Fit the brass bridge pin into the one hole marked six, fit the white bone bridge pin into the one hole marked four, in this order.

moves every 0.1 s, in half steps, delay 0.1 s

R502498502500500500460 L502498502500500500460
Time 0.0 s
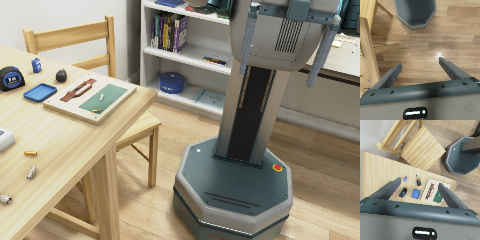C536 R415570511500600500597500477128e470511448 L557573398500600500597500477128e641521395

R505502495500494500460 L495502505502494498460
R511510483500484500460 L486508512509486495460
R517518470500472500460 L472514522516474490460
R521526457500462500460 L459520528522464485460
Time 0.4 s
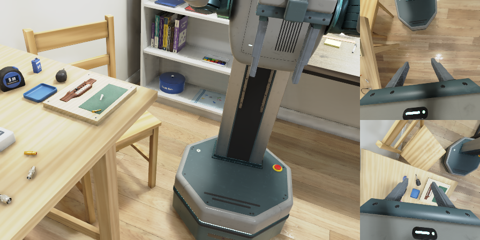C536 R416571510500600500598500481064e471511447 L556574399501600502598499481062e639521395

R524532447500452500472 L448524535527456482473
R530538438500444500500 L439528539529450480500
R533544430500436500500 L435530543532446478500
R535546426500432500500 L433530544534444477500
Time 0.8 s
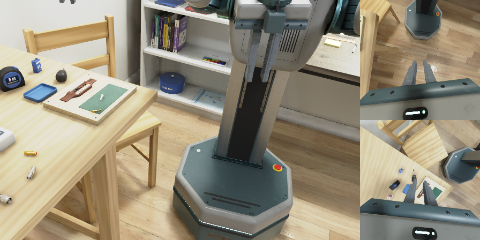C536 R419576501500600501600500507022e477512442 L547578404509598518600491503022e628523395

R538548423500430500500 L430530546534444477500
R536548423498430500500e570506462 L428530546534442479500
R536550423498428500500e570506464 L428530546534442479500e424546511
R536550423498428500500e568506468 L428528546534442479500
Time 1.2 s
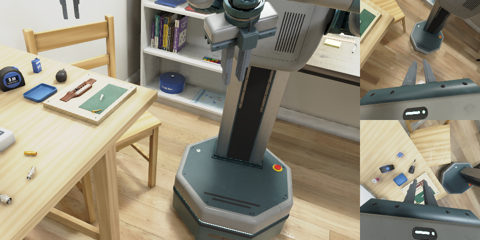C536 R425584489500600501590500543022e488513435 L536583410512591539592475530022e613529397

R538548423500428500500 L426526545534442479500
R538548421500428500500 L424526545534444479500
R536550421500428500500 L423528543536442479500
R536550421498430500500 L423526543536442479500
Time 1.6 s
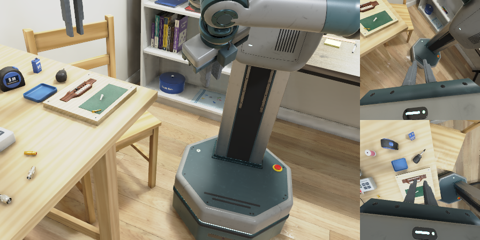C536 R430592477500600501567499574022e499514430 L524587417507581558575457550022e603537398

R536550421498430500500 L423526541536442477500
R536550421498430500500 L421526541534442477500
R538550421500428500500 L421526541534442477500
R536550421500428500500e557518482 L419526540534442479500
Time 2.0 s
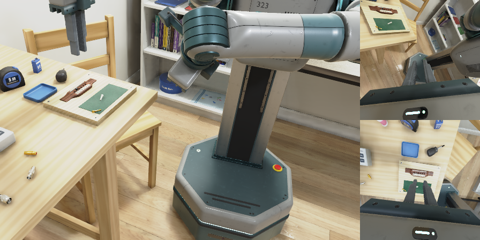C536 R435601464500600500534500594022e508517426 L512592423496568573551439560022e597546399

R536548423498428500500e555518482 L419526538536442479500
R536548423498430500500e551518485 L420526536536442479500
R536546424498432500500 L418526536536442479500
R533546428498434500500 L418526534534442479500e499546496
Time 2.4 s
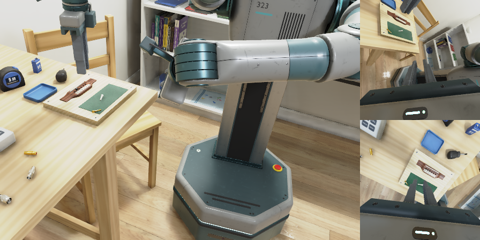C536 R441609452501600501496499600022e517520424 L499596429480555581524423559022e594555399

R531544432498438502500 L418526532534444479500e505544497
R530542438498442502500 L423524531532444478500e505540495
R526540445498450502500 L427524529531448480500e507536495
R523544455500458500500 L433522526529452482500e509534497
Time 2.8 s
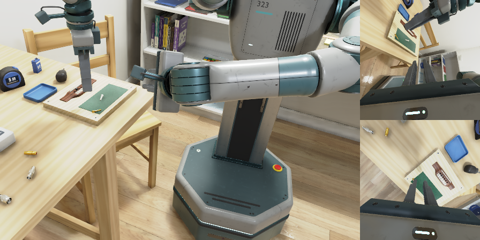C536 R445616441500600500463500593022e523523422 L486601434462544581498412547022e594562398

R515544468500470500500 L442520522524458485500
R509544481 L449516517522462487500
R505540493 L457514514518468489500
R504536499 L466512513516474490500
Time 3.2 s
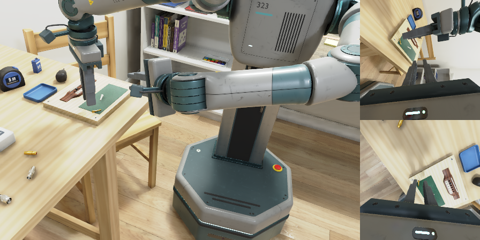C536 R447623436500600501449499586022e526527420 L476604437447537576481407532022e595566398

R504526501 L476508509509480493500
hold
R502504500 L495500503502494498500
hold
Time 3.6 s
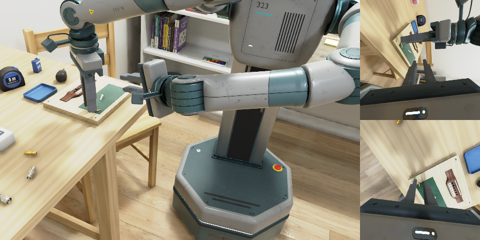C536 R448627436500600500449500586022e526530419 L472606438441535573475406525022e596568398

hold
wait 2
L504496503
R504496503 L505494505
hold
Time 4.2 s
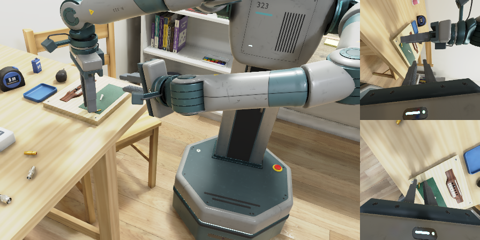C536 R448628435500600500449500586022e526530419 L472606438441535573474406524022e596568398

R504494503
hold
hold
hold
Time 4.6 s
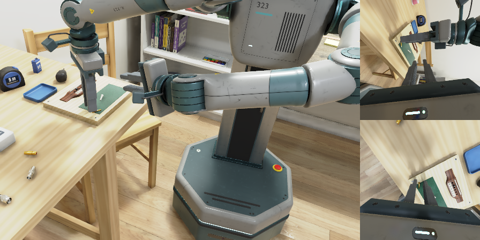C536 R448627436500600500449500586022e526530419 L472605438441535572474406524022e596567398

R502500502500498500500
R502504500
R500508500500496500500
R500510498498494500500
R500512498
R502512498
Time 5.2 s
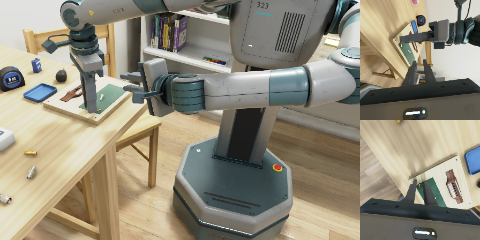C536 R448628435500600500447500585022e525531419 L472605438441535572474406524022e596567398

R502512500500498502500
R502510500
R502510500
R502510500
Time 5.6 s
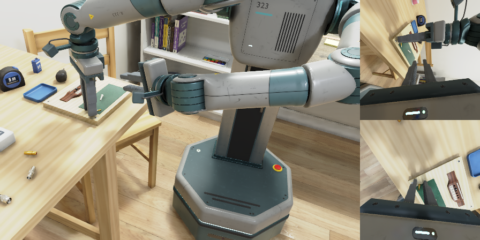C536 R448631435500600500446500584022e525532419 L472605438441535572474406524022e596567398

R502510502
R502498502
hold
hold
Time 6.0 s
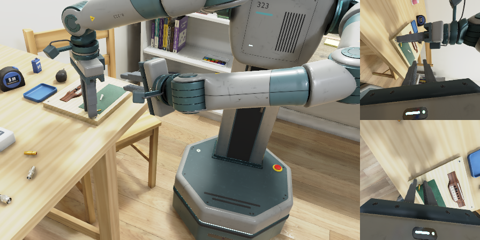C536 R448631435499600500446500584022e525533418 L472605438441535572474406524022e596567398

hold
hold
hold
R502498502500500500479
hold
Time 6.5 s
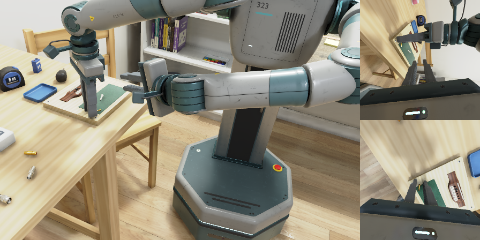C536 R448631435500600500446500584022e525532418 L472605438441535573474406524022e596567398

hold
R502498500
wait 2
R504478501 L499500504
R506458503496498497500 L495502507
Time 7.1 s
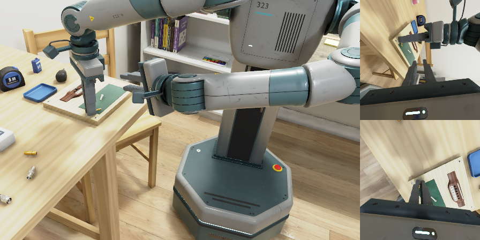C536 R448631435500600500446500584006e525533418 L472605438441535573474406524022e596567398

R519436509491496495500 L492502511
R532426517486492488500 L492502513
R543426523480490485500 L490504513
R549430524478488483500 L492504513
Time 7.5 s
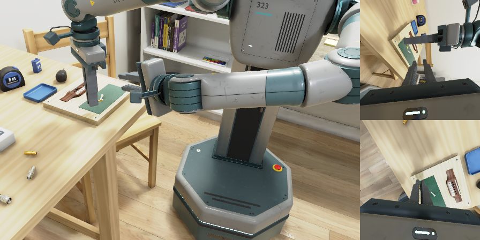C536 R450622436503600495444506582006e526526421 L471606440441535573474406524022e595568398

R547438521478488485500 L492504513
R541446520482488485500 L492502511
R536456518486490488500 L492502511
R528466514487492490500
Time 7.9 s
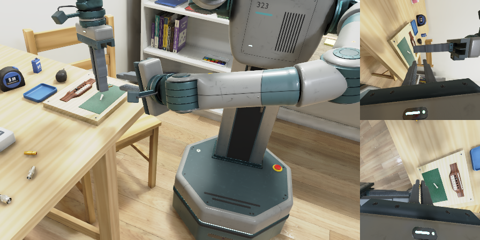C536 R457613440512598485439519577006e524515426 L469607441441535573474406524022e593568399

R519476509 L497500506
hold
hold
L502498502
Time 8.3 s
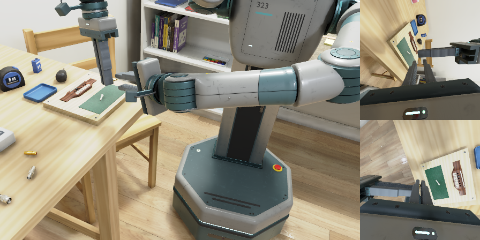C536 R460610441516597481438525575006e522510429 L468607442441535573474406524022e592569400

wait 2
L497502510
L491504517
L484506524
L482506526
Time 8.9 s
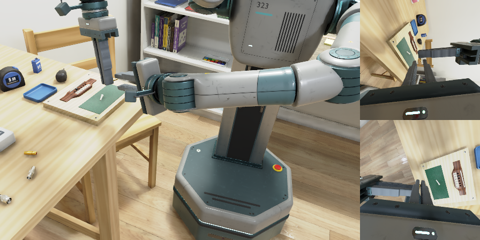C536 R460610441516597481438525575006e522509429 L468608443441535573474406524022e591569400

L485506522
L489504517
hold
hold
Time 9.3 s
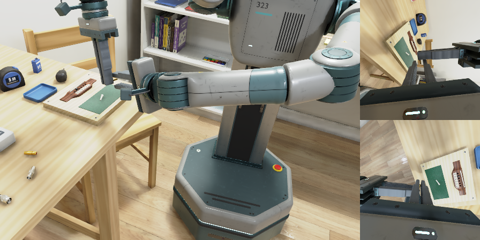C536 R460610441516597481438525575006e522509429 L465609446441535573474406524022e589570402

hold
hold
L502498502500500502478
hold
hold
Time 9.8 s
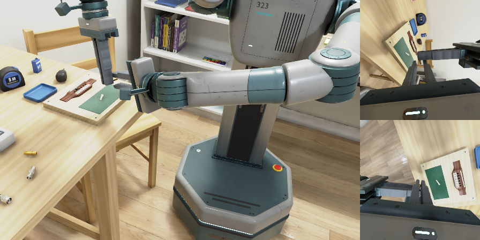C536 R460610441516597481438525575006e522509429 L464609447441535572474406524013e588570402

hold
hold
hold
R504498503500500500513
hold
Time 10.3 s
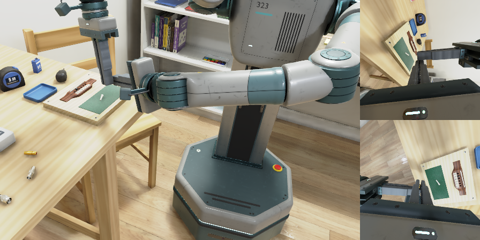C536 R460610441516597481438525575006e522509429 L464609447440534573475406524003e588571402

L504498503
hold
hold
hold
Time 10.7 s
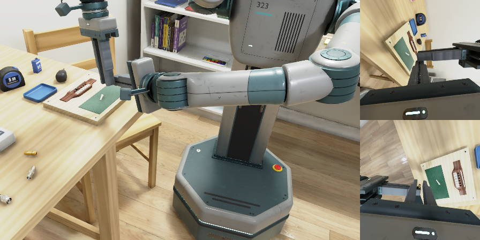C536 R460610441516597481438525575019e522509429 L464609447440534572475406524003e588571402

L502502500490504513500
L502506498480510527500
L502512498467516548500
L503514496456522564500
L501516494450524573500
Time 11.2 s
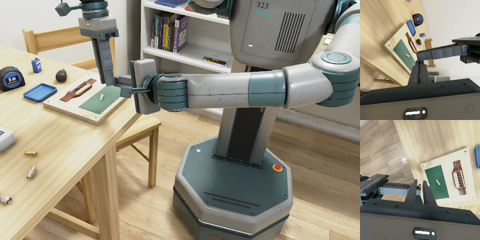C536 R460610441516597481438525575019e522510429 L464610447440534572486406533003e589573402

L499516492448526579500
L497516491445526581500
L493514491445526581500
L490510488445526581500
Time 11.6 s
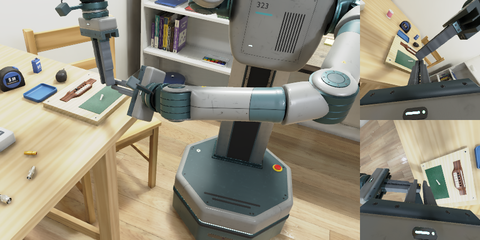C536 R460610441516597481438525575019e522510429 L464613445437529572528422556003e591585402

L484506485445526581500
L480504483445526581500
L478502483446526579500
L478500483448524575500
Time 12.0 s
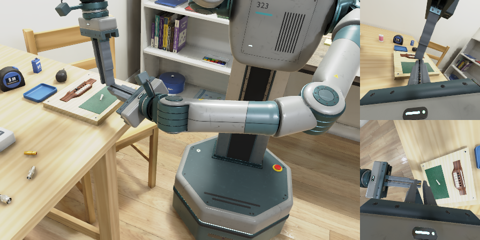C536 R460610441516597481438525575019e522510429 L462614443436523573563461567003e589595407

L482498487451522569500
L485496492461518557500
R502496500 L491496495469514542500
L496496497482508526500
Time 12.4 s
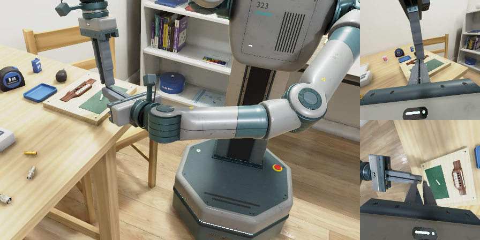C536 R460610441516597481438525575019e522510429 L458615440438518576578506563003e582599413

hold
L502496500
hold
hold
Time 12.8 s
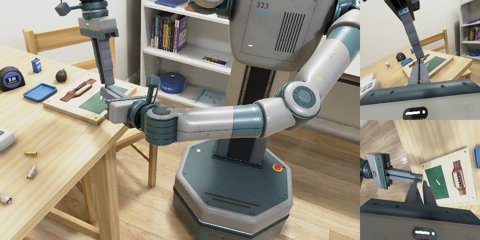C536 R460610441516597481438525575019e522509429 L457615440438518577579519559003e580599415

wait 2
R502500502
hold
R502502500
R502500500
hold
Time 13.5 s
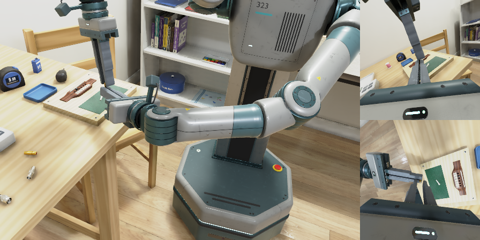C536 R460610441516597481438525575019e522510429 L457614440438518577579519559003e580599415

hold
R502498502500500500481
hold
hold
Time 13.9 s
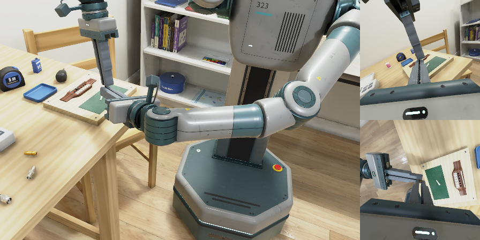C536 R460610441516597481438525575006e522510429 L457614440438518577579519559003e580599415

hold
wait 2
L504498503500500502519
hold
hold
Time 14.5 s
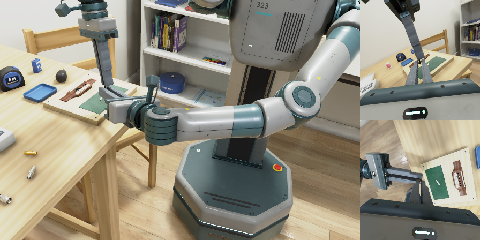C536 R460610441516597481438525575006e522510429 L457614440438517577578520559022e580599415

hold
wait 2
R489500517e477496505
R475504535502498500500
R450510551508494501500
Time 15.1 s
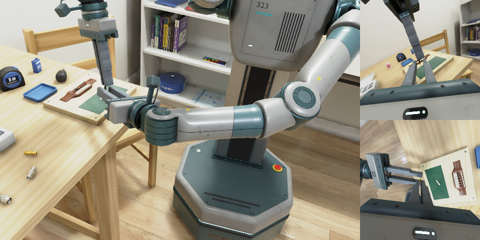C536 R459610441516597481438525575006e522510429 L457614440438517577578520559022e580599415

R430514560518488503500
R416518562528482504500
R412518560532478505500
R415516556534478505500
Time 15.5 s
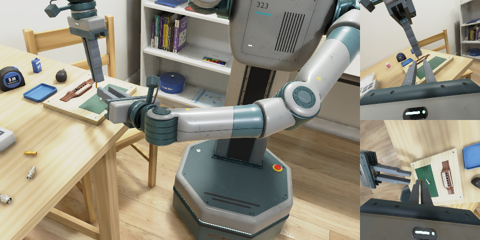C536 R450612449516598488435520573006e511512429 L457615440438517577578520559022e580599415

R422514549530480504500
R431514544528484504500
R442514536523486506500
R458522526517490505500
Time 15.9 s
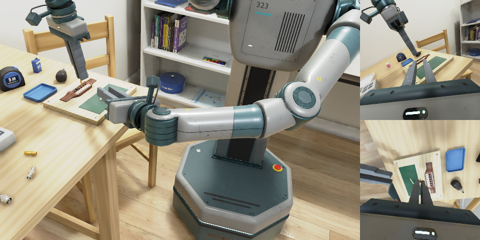C536 R437615457515599507426506567006e503520426 L457615440438517577578520559022e580600415

R475526516
R488522510
R497512506502498500500
hold
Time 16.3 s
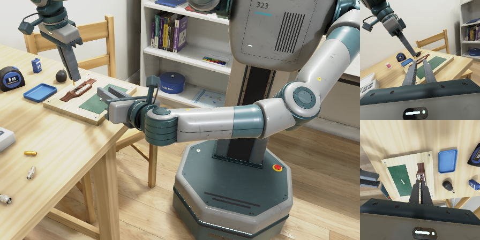C536 R431619460513598515423500564006e500526425 L457615440438517577578520559022e580600415

hold
hold
R502506500
R502514502
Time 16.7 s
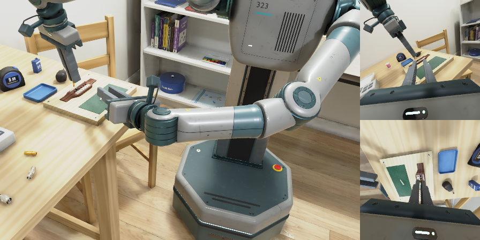C536 R431620460513598516423500564006e499526425 L457615440438517577578520559022e580600415

R502520502
R502518502
hold
R502504502
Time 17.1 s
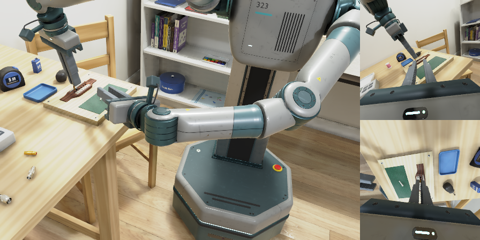C536 R431623461513598516423500564006e498528424 L457615440438517577578520559022e580600415

hold
hold
R502498500
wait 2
R502500500
hold
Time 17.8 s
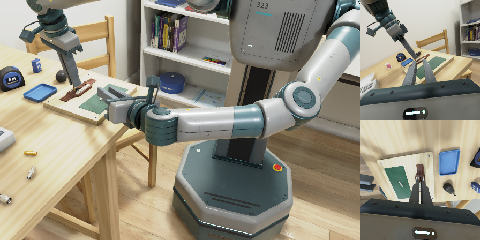C536 R431623460513598516423500564006e498529424 L457615440438517577578520559022e580600415

R502504500
R502506502
R504508503
R504510503
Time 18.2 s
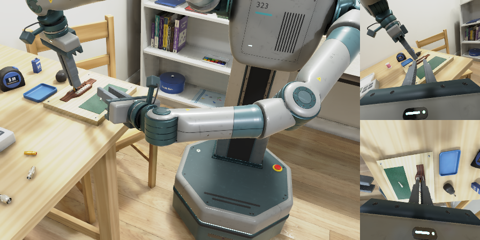C536 R431624460513598516423500564006e498529424 L457615440438517577578520559022e580600415

R504510501
R502510500
R502508500
R502510500
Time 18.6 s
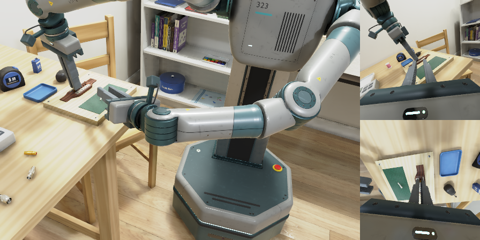C536 R431626460513598516423500564006e498530424 L457614440438517577578520559022e580600415

hold
hold
hold
hold
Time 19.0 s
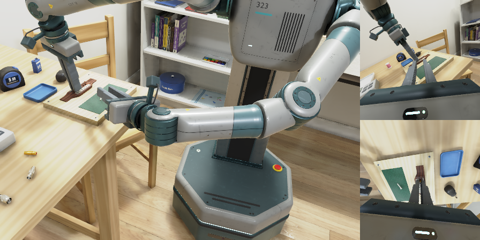C536 R431627460513598516423500564006e498531424 L457615440438517577578520559022e580600415

R502498500498500500510
hold
hold
hold
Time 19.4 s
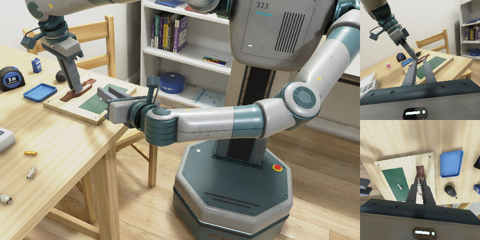C536 R431628460513598515423500564016e497531424 L457615440438517577578520559022e580600415

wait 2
R502496502
R502490502
R502482502
R502480500
R500482498
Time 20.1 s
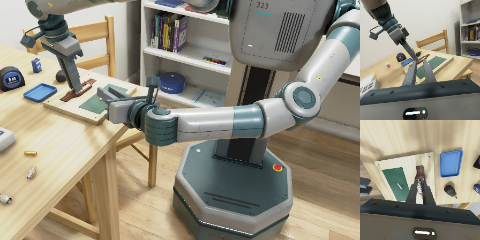C536 R431627460513598515423500564016e497530424 L457615440438517577578520559022e580600415

R500488498
hold
hold
hold
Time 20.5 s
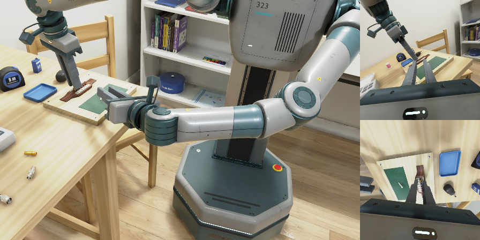C536 R431625460513598515423500564016e498529424 L457615440438517577578520559022e580600415

R502498502500500502484
hold
hold
hold
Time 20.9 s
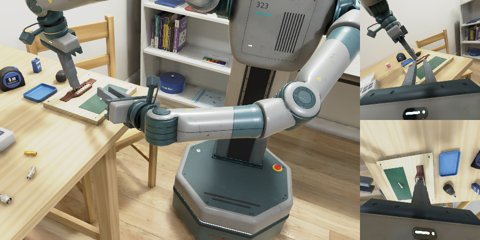C536 R431625460513598515423500564000e498529424 L457615440438517577578520559022e580600415

hold
R502502500
R502506500
R502510500
R502512502
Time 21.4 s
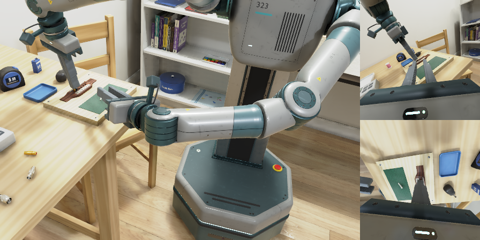C536 R431625460512598515423500564000e498530424 L457615440438517577578520559022e580600415

R504514503
R504516503
R502518502
R502520502
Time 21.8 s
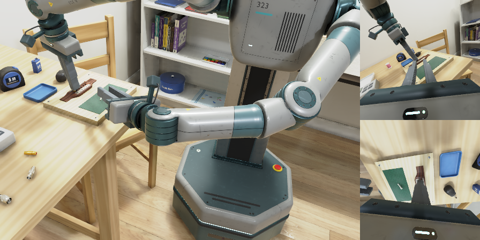C536 R431627460512598515423500564000e498530424 L458614440438517577578520559022e580599415

R502518502e492510499
R502522502
hold
R500500500
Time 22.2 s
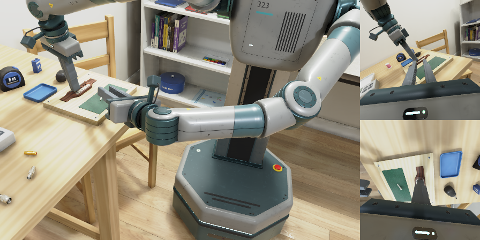C536 R431627460512598515423500564000e497531424 L458614440438517577578520559022e580599415

R502500500
hold
R502500502
hold
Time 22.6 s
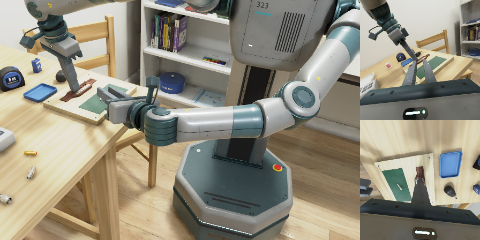C536 R430627460513598515423500564000e497530424 L457615440438517577578520559022e580599415

hold
R504484503500500500522 L506496501493500505500
R504470503 L510494501486498510500
R510456503498494500500 L516490502477498517500
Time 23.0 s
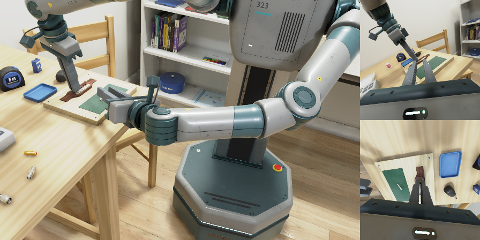C536 R430627460513598515423500564020e497530424 L457614440438518576578522559022e580599415

R516452502498488502500 L520488503470498522500
R526460502493478503500 L522486503466498527500
R532472501493472503500 L522486503461498531500
R536484501491468503500 L522484501459496532500
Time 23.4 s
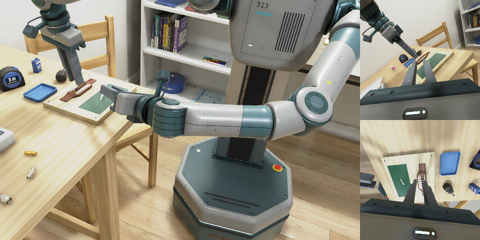C536 R433620460511598514419501558022e500525425 L460613440435522572574539555022e586600411

R538492500491464505500 L522484501459496532500
R542496500489464504500 L522482499459496532500
R542496500489462504500 L522484499459496532500
R542496502489464504500 L524482502459498532500
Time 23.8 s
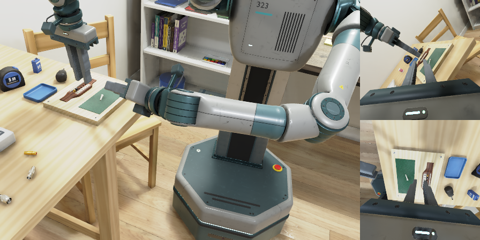C536 R438619460506599511409501542022e507520426 L463611440429526566564562545022e594601406

R542498500489464504500 L524482502459498532500
R540498500490466502500 L524482502459498532500
R538498500491466503500 L522482501459496532500
R536500501491468503500 L522482501459496530500
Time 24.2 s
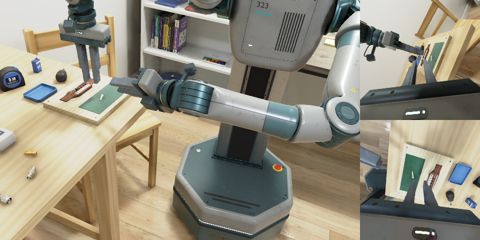C536 R445619460503600506403501524022e513514427 L466609440423527558551581529022e601601402

R534502501491470503500 L522482501459496530500
R530506501493474503500 L520482501464498527500
R528512500493478503500 L518482501466498525500e531492484
R520524501496484501500 L516484502470498522500e524492487
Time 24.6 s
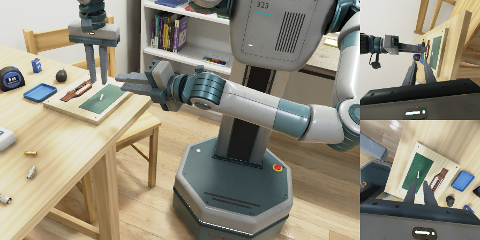C536 R449620460501600502400500508022e516510429 L469606439418527551537592511022e608600399

R514534502496490501500 L514488502475498518500e522492489
R508538501498494500500 L512490502480498515500
R504534503 L510490501484500514500
R504522501
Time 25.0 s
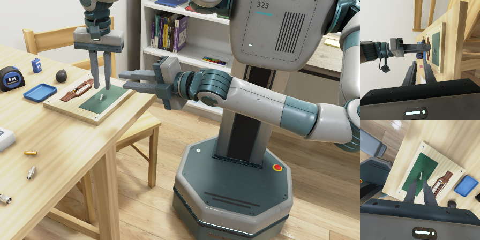C536 R451625460500600500400500502022e515511429 L471605439415525546528596499022e611598397

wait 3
R502498502
hold
hold
R502502502
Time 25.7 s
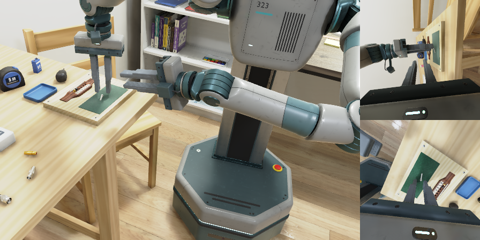C536 R452627460500600500400500502022e514512428 L471604439414524546525597496022e612599397

R500506500500502500500
R500510500
R500512500500504500500
R500512502
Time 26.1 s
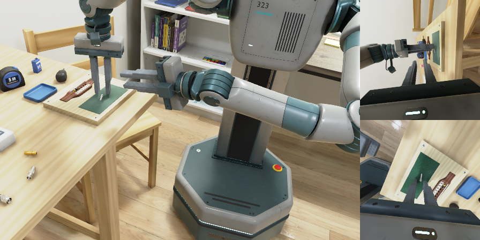C536 R451629460500600500400500502022e514513428 L471604439414524546525597496022e612599397

R502512502
R502510500
R502510500
R502510500
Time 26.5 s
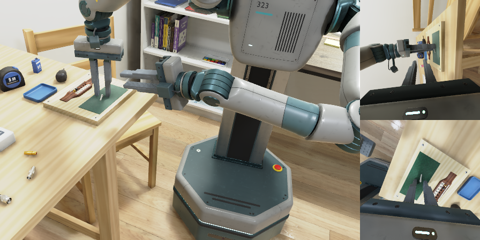C536 R451631460500600500400500504022e513514427 L471604439414524546525597496022e612599397

R502510502
hold
R502498502
hold
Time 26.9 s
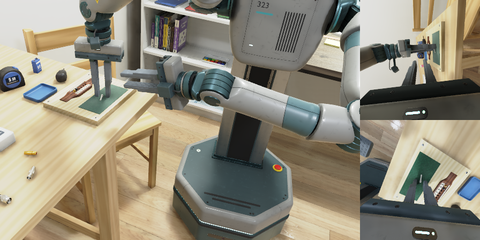C536 R451631460500600500400500504022e512515427 L472604439414524546525597496022e612599397

hold
hold
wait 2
R502498502500500500478
hold
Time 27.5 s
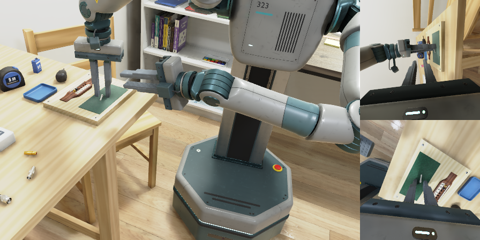C536 R451631460500600500400500504022e512515427 L471604439414524546525597496022e612599397

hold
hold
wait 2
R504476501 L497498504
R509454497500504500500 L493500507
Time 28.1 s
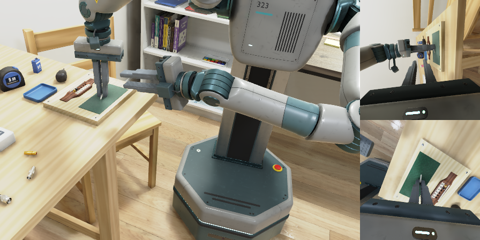C536 R451631460500600500400500504006e512515427 L471604439414524546525597496022e612599397

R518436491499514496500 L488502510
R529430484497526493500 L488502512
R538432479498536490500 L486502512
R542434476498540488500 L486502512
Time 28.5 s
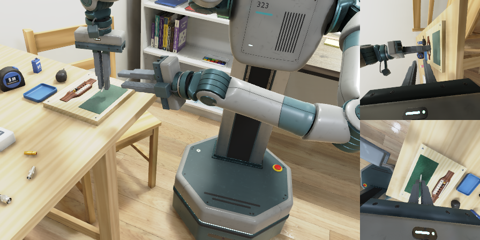C536 R454622458502600499401502512007e517511428 L469605440414524546525597496022e611599398

R542440476498540488500 L486502510
R538446477496538487500 L487502508
R533454481496534489500 L489502508
R529460482498528490500 L489502508
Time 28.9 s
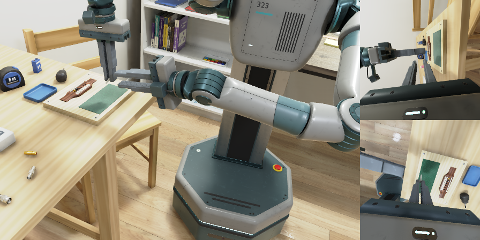C536 R460613454508600497406509532006e524507430 L467605442414524546525597496022e608599399

R524468485499522492500 L491502509
R520472489499518494500 L493500507
hold
R509488497
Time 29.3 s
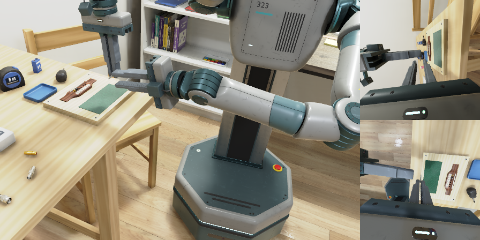C536 R463609452512599495411513544006e528505431 L465606443414524546525597496022e606600400

hold
hold
L502498502
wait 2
L493500507495500503500
L484500512491502507500
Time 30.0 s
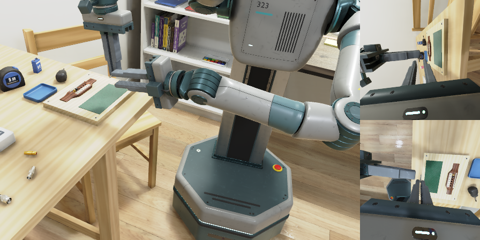C536 R464608451512599494412514545006e528505432 L465606443414524546525597496022e606600400

L475502516487504508500
L473502518485504508500
L477502517
L484502512
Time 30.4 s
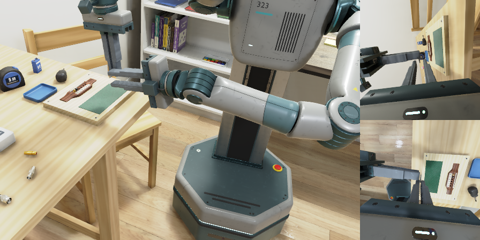C536 R464608451512599494412513545006e528505432 L461606445414524546521597490022e603601401

hold
hold
hold
hold
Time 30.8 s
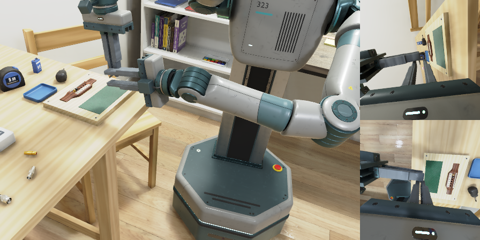C536 R464608451512599494412514545006e528505432 L459607446414524546521597487022e600600403

L502496502500500502478
hold
hold
hold
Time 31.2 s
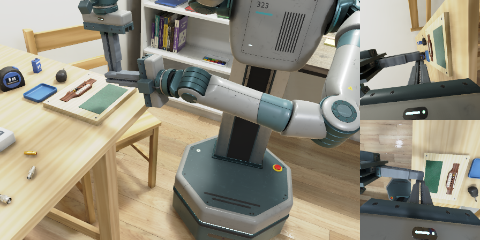C536 R464608451512599494412513545006e528505432 L459607446414523546520597487003e600601403

hold
hold
R502498502500502500513
hold
hold
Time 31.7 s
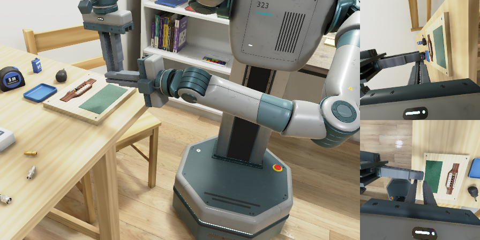C536 R464608451512599494412514545019e528505432 L459607446414523546520597487003e600601403

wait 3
L504502501511498492500
L504506501526496486500
L506512503548492475500
L506516503564490467500
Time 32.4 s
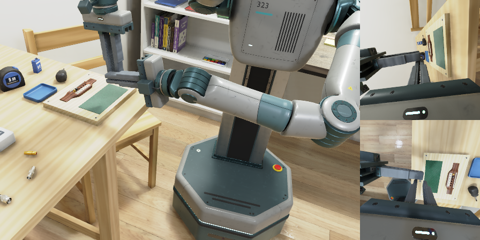C536 R464608452512599494412514546019e528505431 L459607446414524546523597492003e600601403

L507518505572488462500
L507516505577488461500
L509514509579488459500
L509512509579488459500
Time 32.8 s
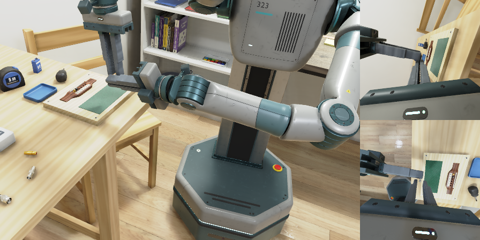C536 R464608452512599494412514546019e528505431 L460610446416522549539588527003e600604404

L510510514579488459500e506510503
L510506514577488461500
L510502514574488463500
L510500514568490466500
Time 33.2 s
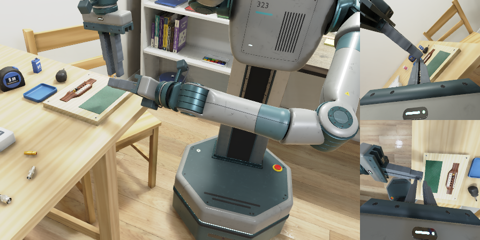C536 R464608452512599494412514546019e528505431 L461612448417518553552558563003e601606404

L508498513555492472500
L506498511542494478500
hold
L503498505513498494500
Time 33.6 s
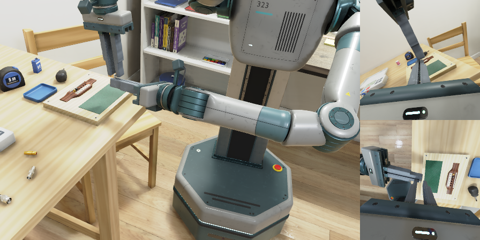C536 R464608452512599494412514546019e528505431 L462613449417515554556525579003e602606404

hold
hold
hold
R502496500500500500481
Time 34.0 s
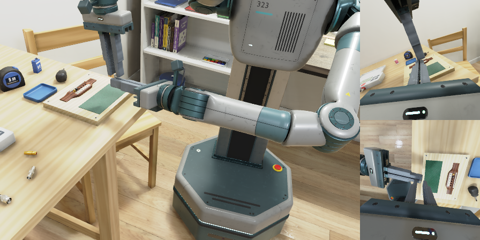C536 R464608452512599494412514546019e528505431 L462613450417514554556519581003e602606404

hold
hold
hold
hold
hold
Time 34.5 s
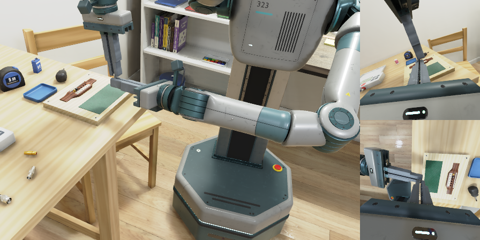C536 R464608451512599494412514546006e528505431 L462613450417514554556519581003e602606404

L504498503500500500519
hold
hold
hold
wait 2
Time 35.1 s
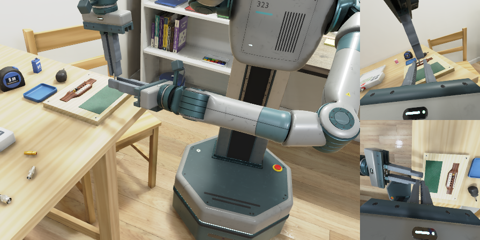C536 R464608451512599494412514546006e528505431 L462613450417514554556519581022e602606404

R486502512
R468504523
R444512536506500501500e433508500
R425516541512498502500
R410522545520500503500
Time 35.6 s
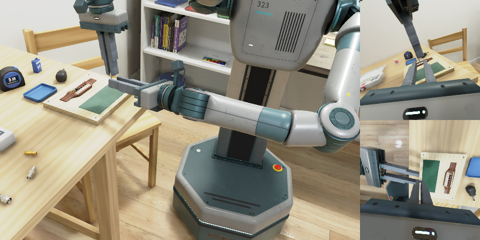C536 R460609454512599495412514546006e523505432 L462613450417514554556519581022e602606404

R404524544524500504500
R407524543526500504500
R413524539526500504500
R424522535524500504500
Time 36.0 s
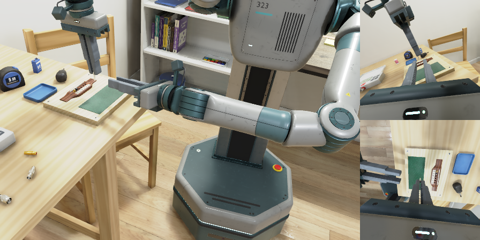C536 R445612460512599506412508547006e510511429 L462613450417514554556519581022e603606404

R437524529519500505500
R457528520
R476530513508500503500
R489522506
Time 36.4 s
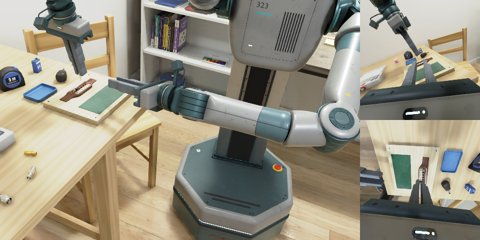C536 R434617465510598517412501547006e502519427 L462613450417514554556519581022e603606404

hold
hold
hold
hold
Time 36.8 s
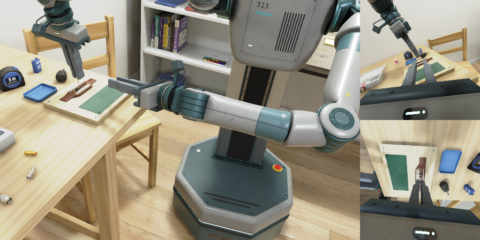C536 R433620465510598518412500547006e500522426 L462613450417514554556519581022e603606404

R502506502
R502512502
R502516502
R502516502
hold
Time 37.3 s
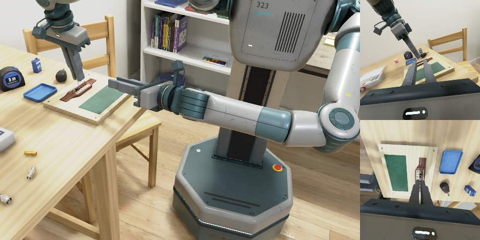C536 R432622465510598518412500547006e500523426 L462613450417514554556519581022e603606404

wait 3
R502498500
R502500500
R502502500
R502506500
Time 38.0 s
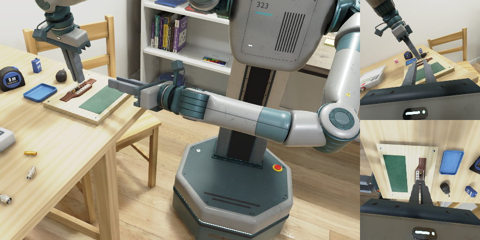C536 R432623466510598518412500547006e500524426 L462613450417514554556519581022e603606404

R502508500
R502510500
R502510500
R502510500
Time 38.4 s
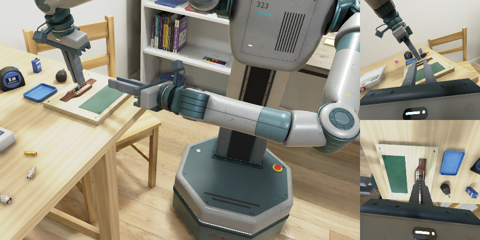C536 R432624465510598519412500547006e499525425 L462613450417514554556519581022e603606404

R502510500
R504512503
R504512503
hold
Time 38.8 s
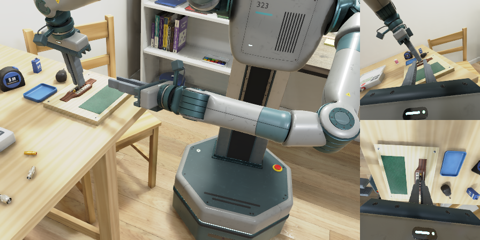C536 R432626465509598519412500547006e499526425 L462613450417514554556519581022e603606404

R502504502
hold
hold
R502500500500498500510
hold
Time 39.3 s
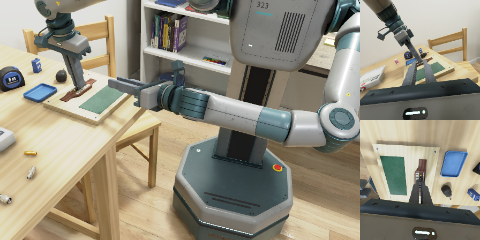C536 R432627465509598518412500547006e498526425 L462613450417514554556519581022e603606404

hold
R504496503500500500500
R504496503
hold
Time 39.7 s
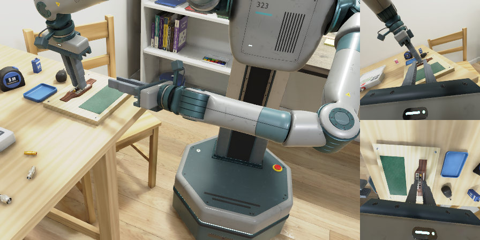C536 R433628465509598518412500547016e499526425 L462613450417514554556519581022e603606404

R502494502
R502488500
R502486500493500503500
R502486500482500509500
R502488502478500513500
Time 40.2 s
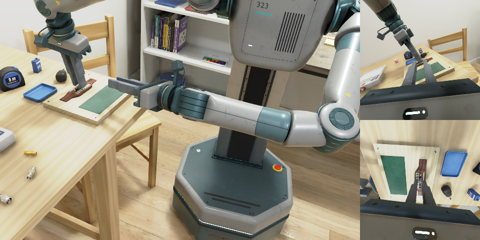C536 R433627465509598518412500547016e499526425 L462613450417514554556519581022e603606404

hold
R502494502489500506500
hold
R502498500
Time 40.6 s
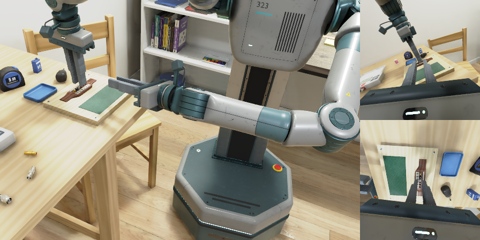C536 R433625465504600508412500547016e499520428 L462613450417514554556519581022e603606404

hold
hold
R502498500500500500484
hold
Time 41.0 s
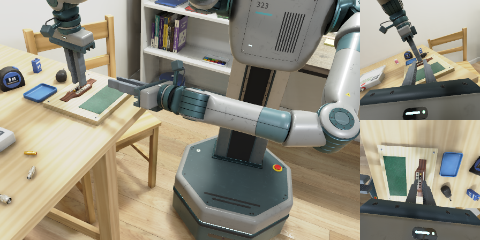C536 R433625465504600507412500547016e498519428 L462613450417514554556519581022e603606404

hold
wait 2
R502502500
R502508500
R502510500
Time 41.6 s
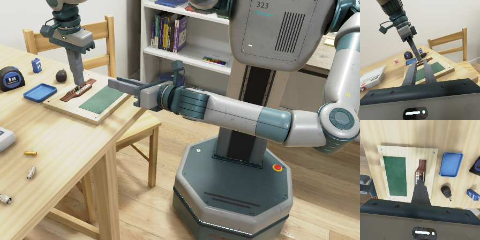C536 R432626465504600508412500547000e498519428 L462613450417514554556519581022e603606404

R502514502
R502516502
R502518502
R502520500
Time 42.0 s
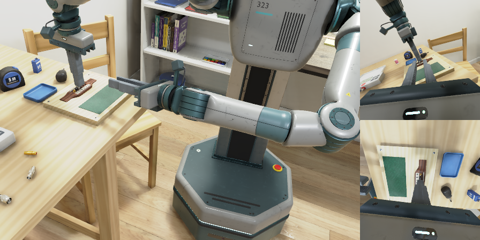C536 R432627465504600507412500547000e498520428 L462612450417514554556519581022e603606404

R502516502
R502520502
R502522502
R500500500
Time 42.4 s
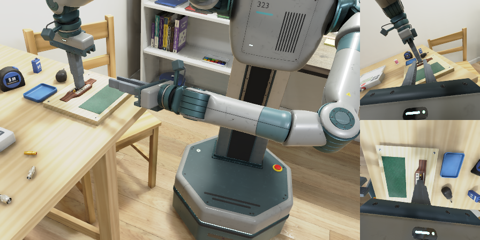C536 R432628465503600507412500547000e497521428 L462612450417514554556519581022e602607404

R502500500
hold
hold
hold
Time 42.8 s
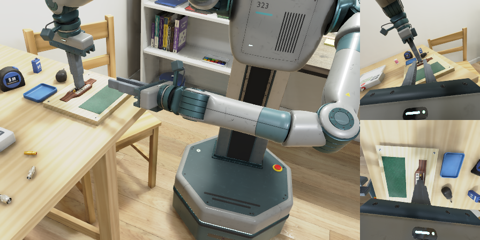C536 R432627465504600508412500547000e498521428 L462613450417514554556519581022e602607404

R502500502
R502498502500500500522
R504482503
R504462503
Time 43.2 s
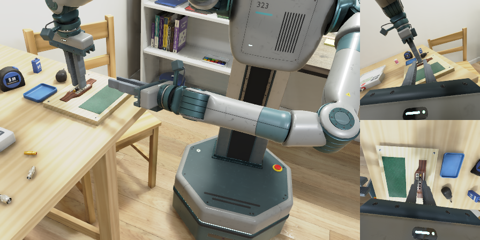C536 R432627465504600508412500547022e498521428 L462613450417514554556519581022e603606404

R497430506
R489406508
R478398515
R469400520
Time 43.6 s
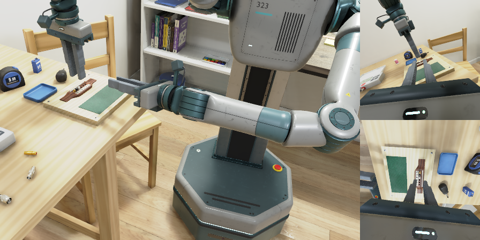C536 R431617466504600508412500547022e500516429 L462612450417514554556519581022e603606404

R466408521
R469418520
R473432516
R480444513
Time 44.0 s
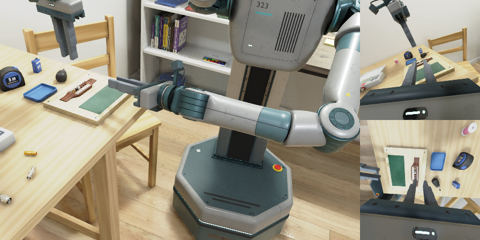C536 R426604468504600507412500547022e499509433 L462613450417514554556519581022e603606404

R486462510
hold
hold
hold
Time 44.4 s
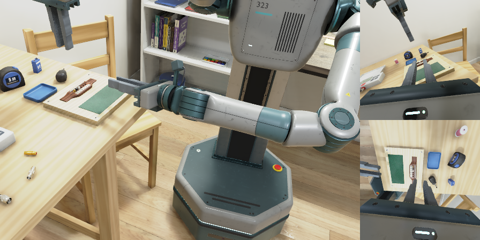C536 R424598470504600508412500547022e497507436 L462613450417514554556519581022e603606404

hold
hold
hold
hold
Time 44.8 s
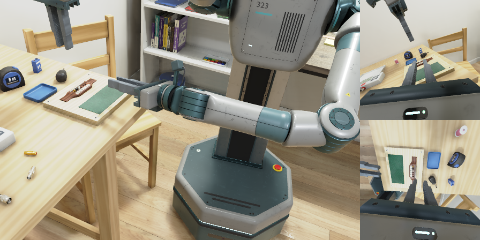C536 R424598470504600508412500547022e497507436 L462613450417514554556519581022e603606404

hold
hold
hold
hold
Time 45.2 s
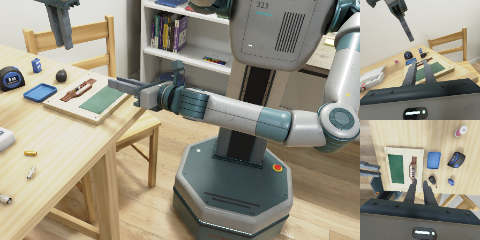C536 R424598470504600508412500547022e497507436 L462613450417514554556519581022e603606404

done
